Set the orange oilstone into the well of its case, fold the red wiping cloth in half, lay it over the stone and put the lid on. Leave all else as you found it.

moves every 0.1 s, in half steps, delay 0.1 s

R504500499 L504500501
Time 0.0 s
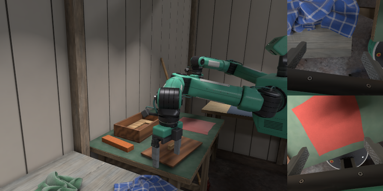C513 R592574596500600500568500574110e672532646 L523594411500600500568500574110e550540501

L502498498
L497494487496502501500
L491486467489504504500
L485476448480506508500
R504500501 L476462429471508510500
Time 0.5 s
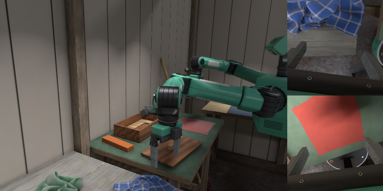C513 R591574596500600500568500574110e672532646 L521591405497600492569507572110e549540498

L468448413463510510500e492516472
L463432396455512511500e491516465
L456412384446514513500e492516463
L451390375438516511500e490520453
L448368372432518510500e491526449
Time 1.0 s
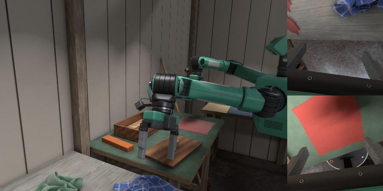C513 R592574596500600500568500574110e673532646 L509571377486587452575541552110e547542489

L443346375425520508500e492526445
L441324385419522507500
L437306402413522504500
L437296425410522501500
L431292452406522498500
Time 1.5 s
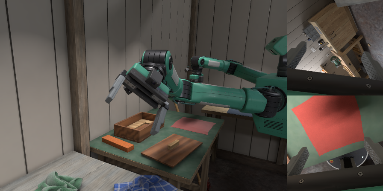C513 R592574596500600500568500574110e673532646 L491519347468526409579561490110e546544474

L428296482405522494500
L428308513404522491500
L428330542402522489500e506536424
L429360564404520487500e512548419
L430396579407520486500
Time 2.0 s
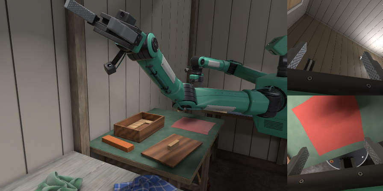C513 R592574596500600500568500574110e673532646 L469474355451455425576519438110e548549456

L428432589411522485500
L431472589416524482500
L437502591420524481500
L449534585427524480500
L461558575434524484500e519496459
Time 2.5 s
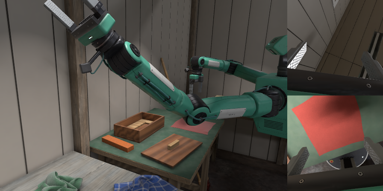C513 R592574596500600500568500574110e673532646 L450471375432430476562463431110e554555437

L473580560440522483500e523500450
L488590545448522485500e525498452
L501596531456520486500e521498458
L513598523462520488500e520496463
L521592517466518488500e517490469
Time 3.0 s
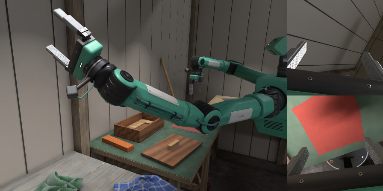C513 R592574596500600500568500574110e673532646 L444496386423441523541426448110e561557425

L528582512473516492500e516490475
L531570509479514493500e513484476
L534560505483512494500e511486486
L532544505487508495500e506488493
L529530508493506496500
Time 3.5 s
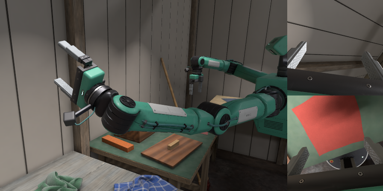C513 R592574596500600500568500574110e673532646 L447511385423450540533416457110e565555418

L522516511497504497500
L520508511
L518502510
hold
hold
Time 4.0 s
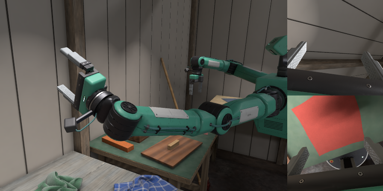C513 R592574596500600500568500574110e673532646 L448513385424451542531415457110e566555417

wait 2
L517500514498500500500
L513502523494500499500
L510504541488502499500
L503508562480504498500
L498512584473508494500
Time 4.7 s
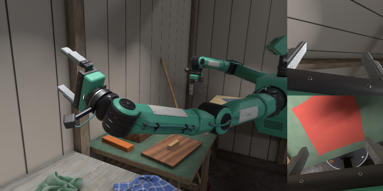C513 R592574596500600500568500574110e673532646 L445514394424458549528410467110e565556419

L496518603465510492500
Re482506488 L494524620459512493500e482500525
L493536636452514494500e480496526
L494546648446518492500e475494540
Re481502486 L498558659441522491500e471492547
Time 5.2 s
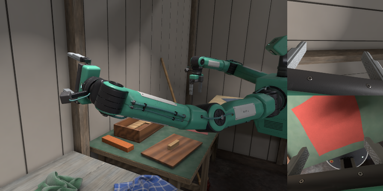C513 R592574596500600500568500574110e673532646 L439522423429486569520402500110e561557423

L501572666436524492500e468488554
Re481504486 L509584666434528492500e467486558
L517598665432532491500e467486567
Re481504486 L525608659430534491500e464486572
L534616646431534489500e465490576
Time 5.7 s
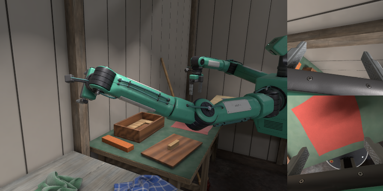C513 R592574596500600500568500574110e673531646 L439546468451538578520417553110e556556433

L542622634431536489500e467490579
L550624617431538489500e468492581
L554622598435536488500e468492581
L556620580437536488500e474496580
L558614564441534489500e476498575
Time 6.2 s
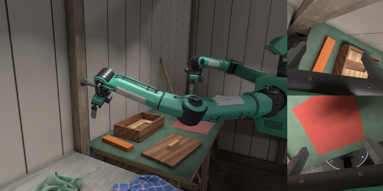C513 R592574596500600500568500574110e673531646 L450579497480584551537459583110e551556445

L557602549447532489500e480504573
Re480512488 L554590534451528489500e479504569
L548580523457524491500e484508564
L544564514463522492500e487506561
L539552508469518493500e486506554
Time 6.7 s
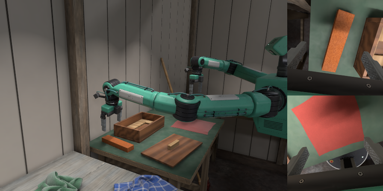C513 R592574596500600500568500574110e673531646 L463603506497599513556491582110e548556453

L530538504477514495500e489510549
L522526503484510497500e490508547
L514514501492504498500
L508504500496502499500
hold
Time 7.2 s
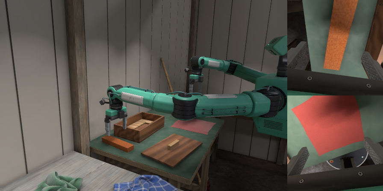C513 R592574596500600500568500574110e673531646 L467609507500600500562500578110e548556456

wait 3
L506498499
L508496500
L508496500
hold
hold
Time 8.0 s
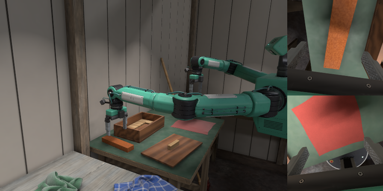C513 R592574596500600500568500574110e673531646 L467609507500600500563500578110e548556456

L505520503500500500462
L505542505
L505562507502500500500
L505566507
L505556505
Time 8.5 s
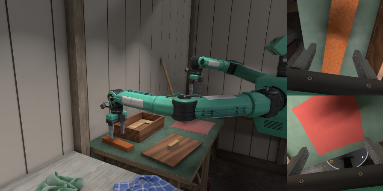C513 R592574596500600500568500574110e673532646 L467621508500600500563500578072e548561457

L506536501
L506516499
hold
hold
L506498501500500500460
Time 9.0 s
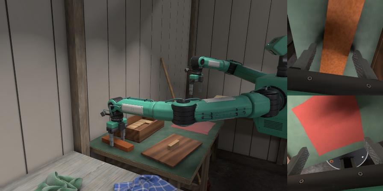C513 R592574596500600500568500574110e673531646 L467626508500600501563500578072e548563457

L506498501500500500460
L504498501500500500460
L504498501500500500490
L504498501500500500490
L504498501500500500490
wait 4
L504476501
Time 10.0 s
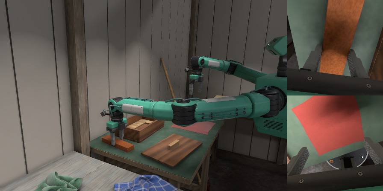C513 R592574596500600500568500574110e673532646 L467626508500600500563500578050e548563457

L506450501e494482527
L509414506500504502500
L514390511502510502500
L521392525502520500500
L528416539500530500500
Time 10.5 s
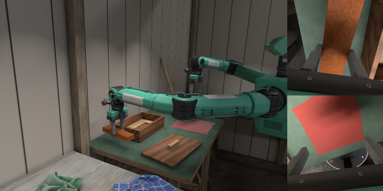C513 R592574596500600500568500574110e673532646 L469606511500600501568499573050e548555456

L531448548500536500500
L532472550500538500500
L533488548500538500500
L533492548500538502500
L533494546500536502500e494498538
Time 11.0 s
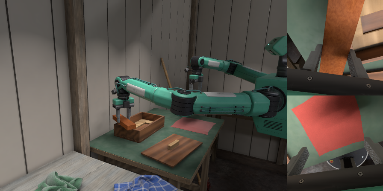C513 R591574596500600500568500574110e673532646 L476599524500600500589500545050e547553460

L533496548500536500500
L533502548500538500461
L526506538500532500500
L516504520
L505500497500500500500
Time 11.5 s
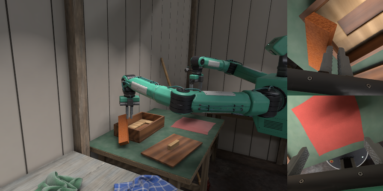C513 R592574596500600500568500574110e673532646 L482599534499600500598501519000e546553464

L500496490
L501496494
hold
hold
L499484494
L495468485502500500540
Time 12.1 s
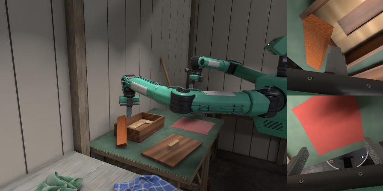C513 R592574596500600500568500574110e673532646 L481598533499600500598501520000e547552464

L487468475509502496540
L482482469519506490540
L481502467526508485540
L484518470528510486524
L486524472530510486500
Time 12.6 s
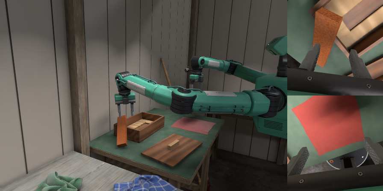C513 R592574596500600500568500574110e673532646 L476595526508599515598490515072e547554460

L487524475530510486500
L487524475530510486500
L489524475530510486500
L493520476527508489500
L494518478523506491500
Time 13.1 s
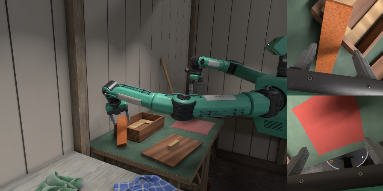C513 R592574596500600500568500574110e673532646 L471601519523589539597474501072e547560461

L499512484516504493500
L506508491511504496500
L509502496506502499500
hold
hold
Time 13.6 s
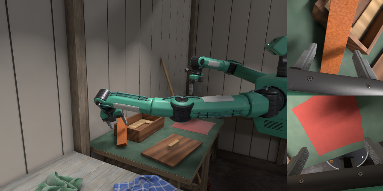C513 R592574596500600500568500574110e673532646 L469604516529583548595470494072e546561465

hold
L517510506500500500500
L520522512502502500500
L521530517
L521532517502500500500
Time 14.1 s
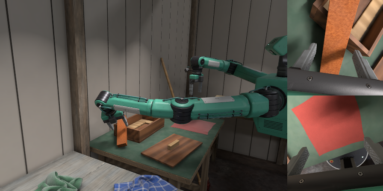C513 R592574596500600500568500574110e673532646 L471609519529582549595470493072e547564464

L519526514
L516518512
hold
L512502503
L510498500
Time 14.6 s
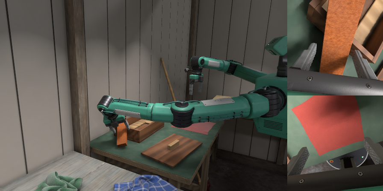C513 R592574596500600500568500574110e673532646 L472612521529582549595470493072e547567463

hold
L508498500500500502460
L508498500500500502460
L509498498500500500460
L509498498500500500490
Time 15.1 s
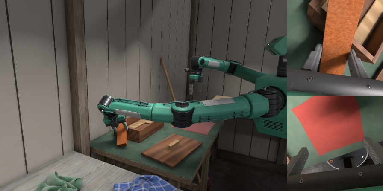C513 R592574596500600500568500574110e673532646 L472612521529582549595470493050e547567462

L508498500500500500490
L510498500500500500490
hold
hold
hold
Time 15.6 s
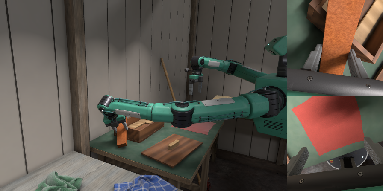C513 R592574596500600500568500574110e673532646 L472612521529582549595471493050e547567462

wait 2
L509476498e495486542
L510456500497502503500e494478536
L512448509489506512500e496474530
L522458521481512520500
L523466525478514524500
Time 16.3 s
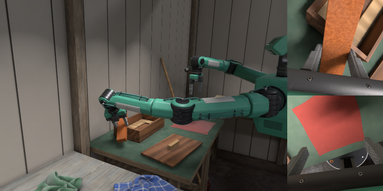C513 R592574596500600500568500574110e673531646 L474604524522590538597480490050e547561460

L521470527476514524500
L521476525475516521500
L523476527475518521500
L526476532475518519500
L530478539475518519500
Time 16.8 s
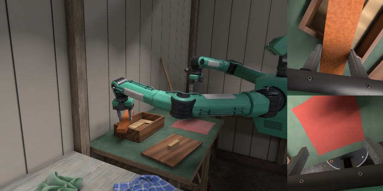C513 R592574596500600500568500574110e673532646 L478599531509598516598494479050e547556462

L541484556480522516500
L553492575485526511500e492492566
L561500587490528508500e493496568
L562502591495528505500e495504571
L560510583498524502500e495510571
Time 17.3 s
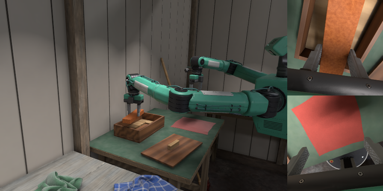C513 R592574596500600500568500574110e673531646 L491599550500600502590500457050e546553473

L550520570498520502500e499514563
L533526544498512502500e500518547
L518524520500506502500e499516531
L507514504
hold
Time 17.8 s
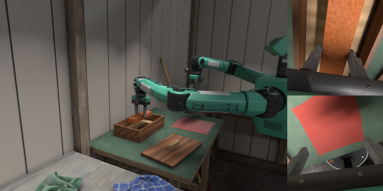C513 R591574596500600500568500574110e673532646 L498606561499600500585501448050e545555479

L504494501500500500500
hold
L506498501
L504516499
L505536497
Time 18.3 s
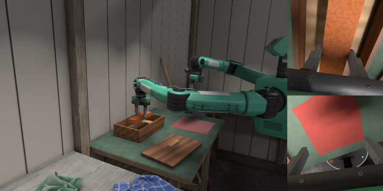C513 R592574596500600500568500574110e673532646 L498609561500600500585501448050e545556479

L506552499
L506554499
L506540501
L504522499
L504512499
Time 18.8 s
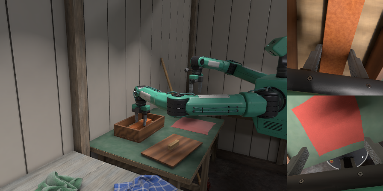C513 R592574596500600500568500574110e673532646 L498620561500600500585500448050e545562479

L504510499
L504510499
L504508501
L504504501498500502500
hold
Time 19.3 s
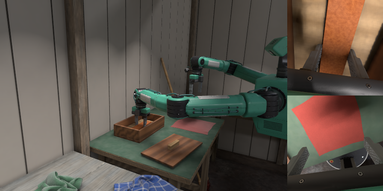C513 R592574596500600500568500574110e673532646 L498623561499600500585501448050e546563479

hold
hold
L504496499500500500500
hold
hold
hold
L504494499
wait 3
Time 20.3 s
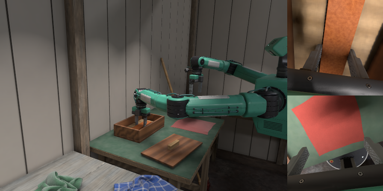C513 R592574596500600500568500574110e673532646 L498623561499600500585501448050e545563479

R508506502500492500500 L504498499500500500516
R509514504500484500460 L504496499
R512522509500474500460 L504480499
R512526511500466500460 L504460501
R514530513500464500463 L506430501
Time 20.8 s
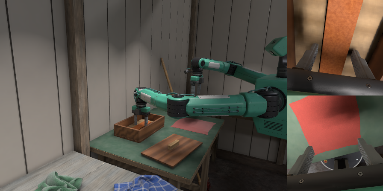C513 R593579598500600500550500586059e674535648 L498617561499600500585501448066e545562479

R514530513500462500500 L516410501500500500484
R516530512500462500500 L551424503
R516530512500462500500 L585454506e501484488
R514530511500462500500e499522504 L603482506498500500500
R514530513500462500500 L611494508
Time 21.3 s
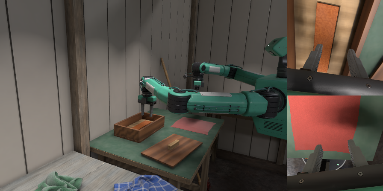C513 R596587601500600500517500599050e677541651 L516603562499600500585501448050e546555474

R514530513500462500500 L613502508
R514530511500464500500 L613504508
R514530511500462500500 L612506510
R514530513500462502500 L612510510500498498500
R514530513500462500500 L613518508
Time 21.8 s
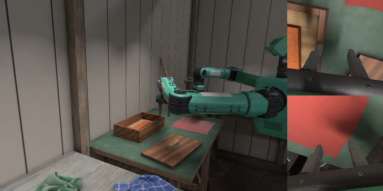C513 R599595605500600500482500598050e680547655 L545605565499600500586501449050e546557472

R515530514500464500500 L611524508
R514530511500464500500 L609528509e497512522
R514530511500462500500 L607530509
R514530513500462500500e496516499 L599528507
R515530514500462500500 L589528507
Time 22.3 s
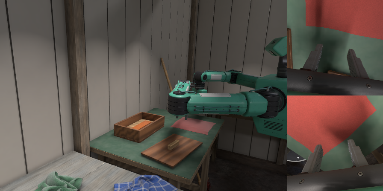C513 R602603608500600500449500586050e684552657 L572612567499600500586501449050e545559478

R514530511500462500500 L566520506500498498500
R514530511500462500500 L544512503
R514530513500462500500 L522506501
R514530511500464500500
R514528509500466500500
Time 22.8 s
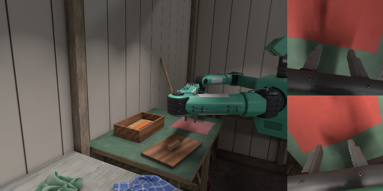C513 R605611611500600500423500563050e687557659 L579615567500600500586500450050e546561482

R512524511500470500500
R510518508500476500500
R507514506500484500500
hold
hold
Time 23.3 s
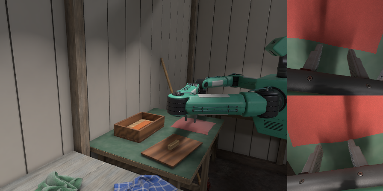C513 R607615613500600500414500550050e689559660 L579615567500600500586500449050e546561482

R504498499500500502500
hold
hold
R502502500
hold
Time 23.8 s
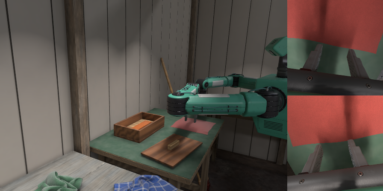C513 R607615613500600500414500550050e690560660 L579615567500600500586500449050e546561482

hold
L504502501
R504500499
hold
R504502501
hold
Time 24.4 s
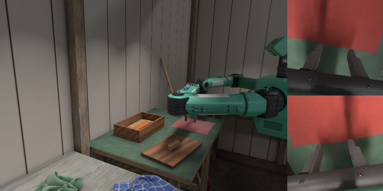C513 R607615613500600500414500550050e690560660 L579615567500600500586500449050e546561482

R504508501 L502506500
R504522501e483506492 L503520503500502500500
R504540501500502500500 L503536503
R504552501 L503550503
R504552501 L502550502
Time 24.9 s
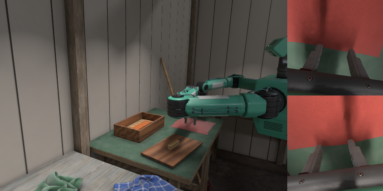C513 R607623613500600500414500551050e690562660 L579622568500600500586500449050e546565482

R504542501 L502542500
R504530501 L504530499e501514494
R504522499 L504520499500502502500e500504498
R502514498 L504512501e500508498
L502506500500500500500e501510496
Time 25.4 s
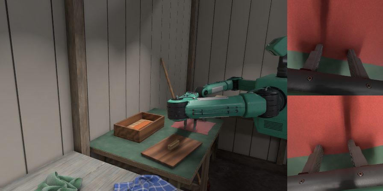C513 R607629613499600500414500551050e690566660 L579629568499600500585500448050e546568483

hold
hold
R502510498500500500492 L502504500500500500492
R502508498
L502504500500500500492
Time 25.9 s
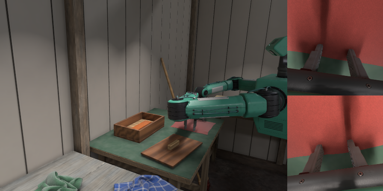C513 R607629613500600500414500551043e690566660 L579629568500600500586500448043e546568483

R504508501500500500492 L502504500500498500492
hold
R504508501500500500492 L502504500500500500492
hold
R502508500500500500492 L504504501500500500492
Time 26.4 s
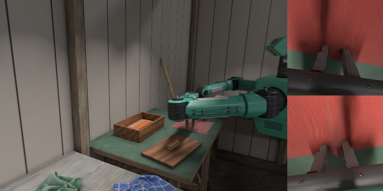C513 R607629613500600500414500551023e690566660 L579629568500600500586500449021e546568482

hold
R504506501500500500492 L502504498500500500492
hold
R504506501500500500493 L502502500500500500495
hold
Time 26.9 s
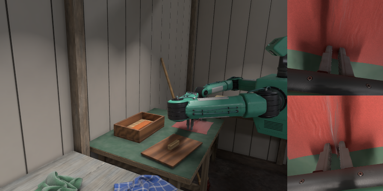C513 R607629613500600500414500551009e690566660 L579629568500600500586500449007e546568482

R504504499500502500497 L504502501500500500497
hold
R504504499500500500497
hold
hold
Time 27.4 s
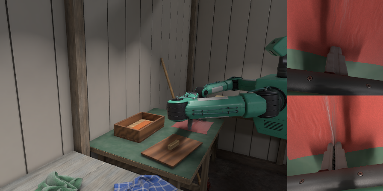C513 R607629613500600501414499551002e690566660 L579629568500600500586500449000e546568482

L504492499500502500512
L504484499500502500540
L502478500500500500540
L502478500500498500540
L502478500500500500540
L504482501500500502540
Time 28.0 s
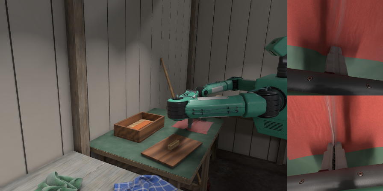C513 R607629613500600500414499551002e690566660 L579625568500600500586500448000e546566482

L504490501500500502540
L504498501500500500530
hold
hold
hold
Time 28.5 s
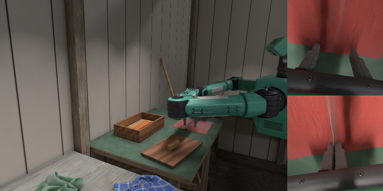C513 R607629613500600500414499551002e690566660 L579623568500600500586500448060e546565482

hold
L507510506
L510520508
L508526508
L503524503
L502520500
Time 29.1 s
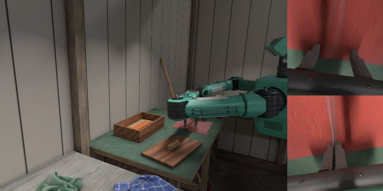C513 R607629613500600500414499551002e690566660 L580627569500600500586500448060e546568484

L504516501
L504510501
hold
hold
L504506501500500500492
hold
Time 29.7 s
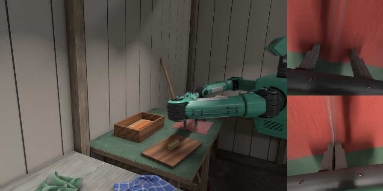C513 R607629613500600501414499551002e690566660 L580629569500600500586500448058e546569484

L504504501500500500492
hold
L502504500500500500492
hold
L504504501500500500492
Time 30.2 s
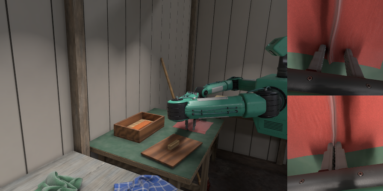C513 R607629613499600500414499551002e690566660 L580629569500600500586500448037e546569484

hold
L504504499500500500492
hold
L502504500500500500492
hold
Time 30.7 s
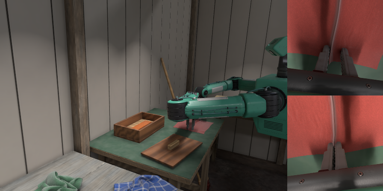C513 R607629613500600500414499551002e690566660 L580629569500600500586500448016e546569484

L504504499500500500493
hold
L504504499500500500497
hold
L504504499500500500497
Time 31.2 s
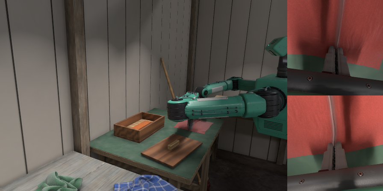C513 R607629613500600500414499551002e690566660 L580629569500600500586501448003e546569484

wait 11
L506502499
hold
L504502499
hold
hold
R504490499 L504486499
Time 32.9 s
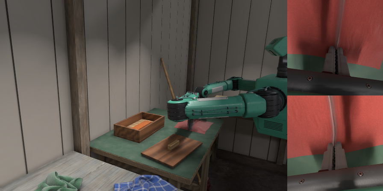C513 R607629613500600500414499551002e690566660 L580629569500600500586501448003e546569484

R504470499 L504468499
R504440499 L504440501e497472495
R504418499 L504418501e498462500
R504400499 L504400501e498456500
R502392498e485476493 L504390501e500454502
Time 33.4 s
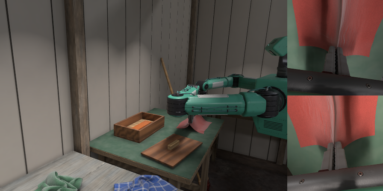C513 R607612613500600501414499551002e690557660 L580612569500600500586501448002e546560484

R500390500e482450488 L501388504498502500500e499452504
R495390503498502500500e479432485 L494388509
R481398512500506500500 L475400521500506500500
R467414519500512500500 L452414534500512500500
R453438529500516500500 L430436548500516500500
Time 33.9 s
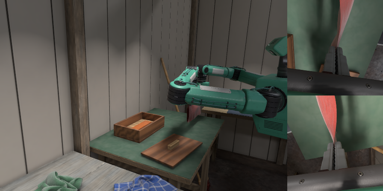C513 R603585615500600500417500555002e687543658 L574584574500600500583500444002e547547488

R445456535500520500500 L420458558500520500500
R442476539500520500500 L413476563502520502500
R441488538502520502500 L411488562502520502500
R443496535502520502500e445496463 L416496557502520502500e511500552
R450500532502518502500e447496462 L425502553502518502500e510498547
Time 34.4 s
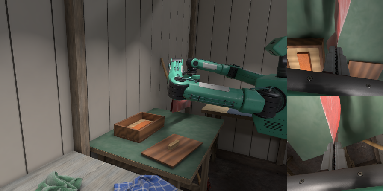C513 R586578625500600500428500569002e677540651 L551577589501600499572499430003e549544500

R464502525500514502500 L444502541502514502500
R478502516500510500500 L463502527502510502500
R492502507 L485502513
hold
R504500499
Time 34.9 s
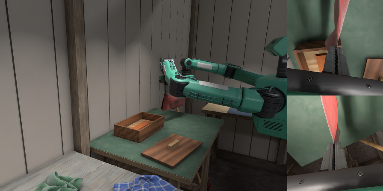C513 R580578629500600500433500575002e673539648 L542578596500600500566500425003e551543505

hold
hold
hold
hold
R506500499
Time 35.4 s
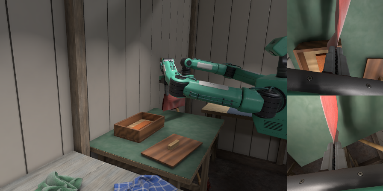C513 R580578629500600500433500574002e673539648 L542578596500600500566500425003e551543505

hold
hold
hold
hold
B501503504
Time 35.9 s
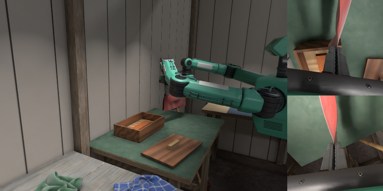C513 R580578629500600500433500574002e673539648 L542578596500600500566500425003e551543505

B505511517
B510523535
L491504494 B514533551
B517540561
B519541564
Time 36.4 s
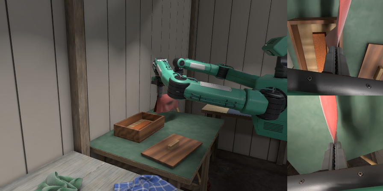C513 R553578605500600500424500565002e640539635 L520577567500600500576500435003e540544478

B518539561
R505496503500500502500 B515532551
B511522535
B505509516
hold
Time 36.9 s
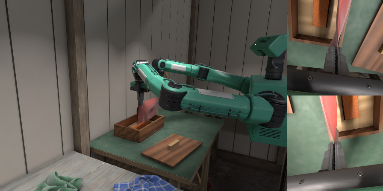C513 R525578573500600501415500552002e607539618 L497578530500600501585500447002e532544447

hold
hold
hold
hold
hold
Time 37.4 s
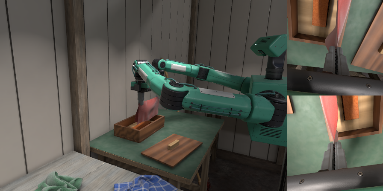C513 R525579574500600500415500552002e607540618 L498578531500600500585500447002e533544447

hold
hold
hold
hold
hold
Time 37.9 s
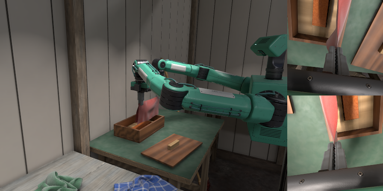C513 R526578574500600500415500552002e607540618 L498578532500600500585500447002e533544448

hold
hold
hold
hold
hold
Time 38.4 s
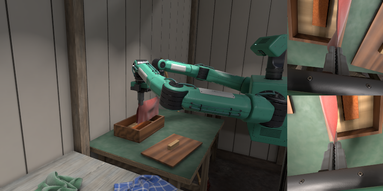C513 R526578574500600500415500552002e607540618 L498578532500600500585500447002e533544448

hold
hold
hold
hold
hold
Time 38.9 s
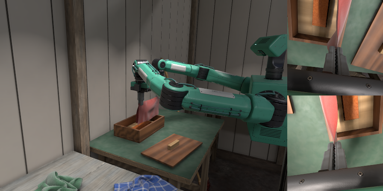C513 R526578574500600500415500552002e607540618 L498578532500600500585500447002e533544448

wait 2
R502518500 L502518500
R503542505 L503542503
R502566509 L503566507
R498574510 L500576510
R491572512 L491572514
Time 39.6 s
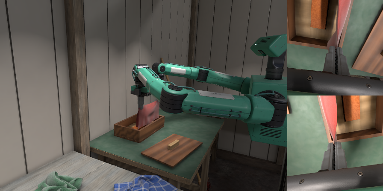C513 R525591576500600500415500552002e607547620 L498591533500600500585500447002e532551447

R480562518e490532492 L480562516
R471550522e489524485 L471550520
R466542523e482522478 L466542523
R464538523e481522473 L464538525
R464538523 L466536523500500502500
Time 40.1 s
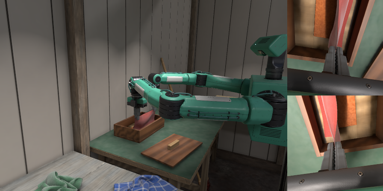C513 R518604580500600500415500552002e604553617 L491604538500600500585500447002e532557456

R464538523 L466538523e503512550
R464538523 L464538523
R466538523 L464538523
R466536523 L467538521
R471530518 L471530518
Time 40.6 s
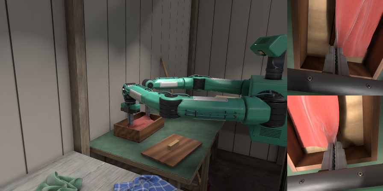C513 R507616587500600500415500552002e599559608 L480616545500600500585500447002e534561468

R481524512500500502510 L479522514500500502510
R492510508 L490510508
R499502504500500500509 L500500502502500500508
hold
hold
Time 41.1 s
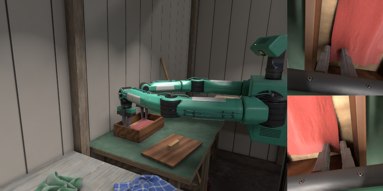C513 R504619589500600499415500552021e597561604 L476619547500600500585500447021e535563473

hold
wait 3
R504496499
R503494497 L503496497
R503494497
hold
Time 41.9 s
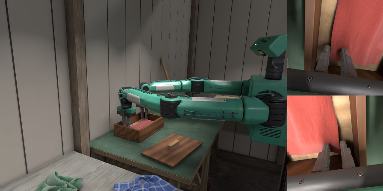C513 R503619589500600499415500552021e596561603 L476619546500600500585500447021e535563473

hold
R504482501 L502480498
R504464499 L504460499
R504448499 L504438499
R506438499 L509430496498500500533
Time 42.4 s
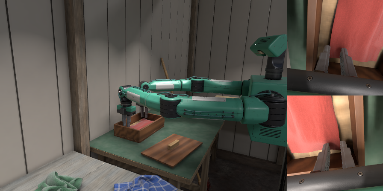C513 R503613589500600500415500552021e597558604 L477611546500600500585500447021e534559472

R522426503e509458514 L531434478e495468464
R540418505500500500540e526458540 L558448457500502502500e486478421
R564424506502500500540e539466564 L579472439500504500500e488494397
R583440506500500500540e551476577 L590494436500506498500e492508396
R594452512500500500540e560480581 L592508434500506498500e495514399
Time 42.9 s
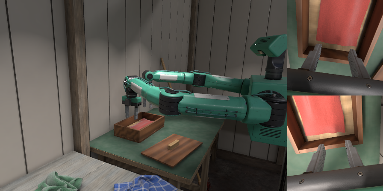C513 R516594590499600500414499552061e605548618 L492601535499600500584501445054e532555451

R596456513498500500539e558482572 L592508434500506500500
R596456511 L594510433
R594458510 L594510433498506498500
R588462509 L593514432498506498500
R578466509500498498500 L593516432500506498500e517510424
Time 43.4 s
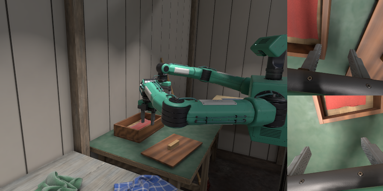C513 R540583593499600500414499552100e623544636 L515604517499600500581501441054e534558427

R556474504 L591518432500506498500e520506427
R538484502 L590518434498506498500
R518492502 L585520437498504498500
R506496501 L575518445498504498500
L558512457
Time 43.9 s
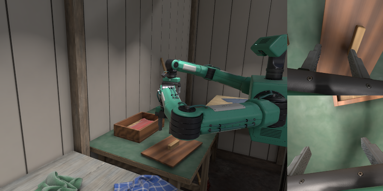C513 R549579594500600500414500551100e628542640 L537609501499600500578501437054e540560408

L541508472
L521504486500502500500
hold
hold
hold
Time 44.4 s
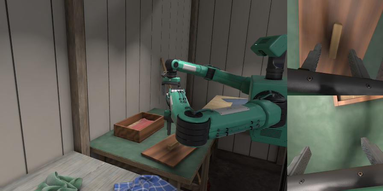C513 R548579594500600500414500551100e628542640 L542610497499600500577500437054e542561404

hold
hold
L502498502
hold
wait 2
L502516498
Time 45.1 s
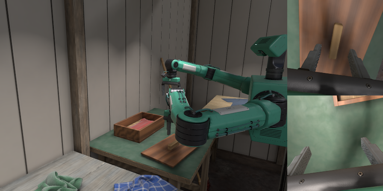C513 R548579594500600500414500551100e628542640 L542610497499600500577500437054e542561405

L502536498
L502550498
L500552500e500516498
L500544500
L502530500500500500500
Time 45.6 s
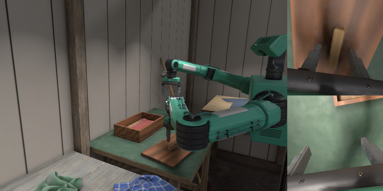C513 R548579594500600500414500551100e628542640 L542623497500600500577500436054e542565404

L504514501
hold
hold
L502498498500500500460
L502498498500500500460
L502498500500500500460
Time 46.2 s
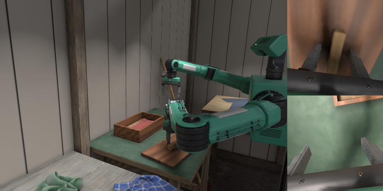C513 R548579594500600500414500551100e628542640 L542624497500600500577500436022e542566404

L502498500500500500478
hold
hold
L502476500
L500454502
L493424513
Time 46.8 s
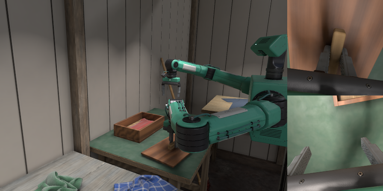C513 R548579594500600500414500551100e628542640 L542622497500600500577500436020e542565404

L487404524500498500500
L474404544
L462420561500496502500e473462566
L453442574502496502500
L448458581502494500500
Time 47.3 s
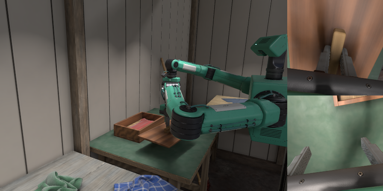C513 R548579594500600500414500551100e628542640 L535601507500600499579500438020e537556418

L445472584500494500500
L442484588500494502500
L442492588
L442496588502496500500e490496592
L442498588502494500500e495490599
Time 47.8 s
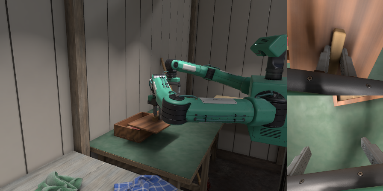C513 R548579594500600500414500551100e628542640 L518596533501600500582499442020e532554442

L442498588500494502500
L442498586500494502500
L443500584502494502500
L449506575502496502500
L455514564502496502500
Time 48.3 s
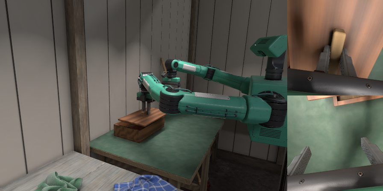C513 R548579594500600500414500551100e628542640 L502598555501600500584499446020e534553468

L471520541
L488522518
L498514502500500502500
hold
hold
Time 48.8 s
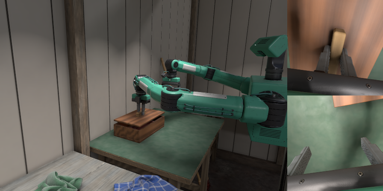C513 R549579594500600500414500551100e628542640 L498603561500600500585500447020e536555476

hold
hold
R502498498
L501494496
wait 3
L503502497
L503508497
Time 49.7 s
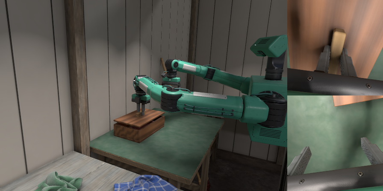C513 R549579594500600500414500551100e628542640 L498603561500600500585500447020e535556476

L503512497
L502510498
L502508498
L502508498e501504506
Le503500507
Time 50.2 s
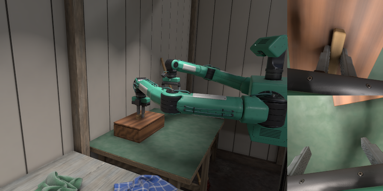C513 R549579594500600500414500551100e628542640 L498607561500600500585500447020e535558475

hold
hold
hold
L502494498
hold
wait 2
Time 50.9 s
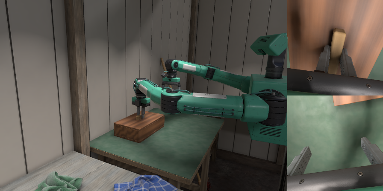C513 R549579594500600500414500551100e628541640 L498607561500600500585500447020e535557475

L502498498500500500530
hold
hold
hold
L500498498
L501486496
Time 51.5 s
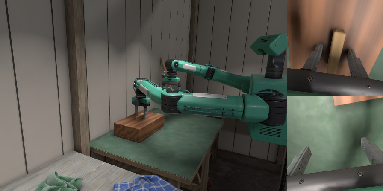C513 R549579594500600500414500551100e628541640 L498607561500600500585500447050e535557476

L503468497
L505440495
L508418492
L523412480
L542420466e494464464
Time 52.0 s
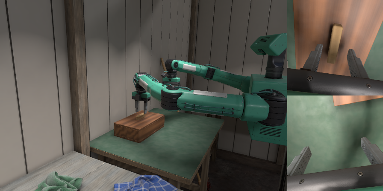C513 R549579594500600500414500551100e628541640 L499593560500600500585500447050e535550473

L550434458e492470453
L550450458e493480456
L542466468
L529478478
L517488487
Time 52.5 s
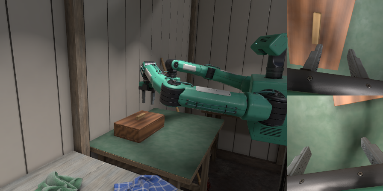C513 R549579594500600500414500551100e628542640 L511579550499600500585500447050e533545462

hold
L502498498
hold
hold
hold
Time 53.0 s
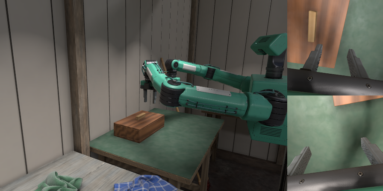C513 R549579594500600500414500551100e628542640 L512579550500600500585500447050e533545462

hold
L502498500
hold
hold
L502498498
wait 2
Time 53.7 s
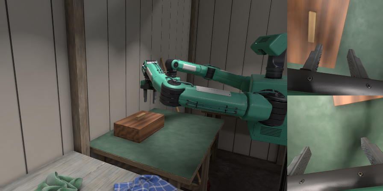C513 R549579594500600500414500551100e628541640 L512579550500600500585500447050e533545462

hold
hold
hold
hold
hold
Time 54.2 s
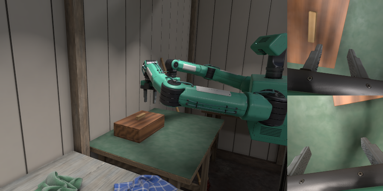C513 R549579594500600500414500551100e628541640 L512579550500600500585500447050e533545462

done
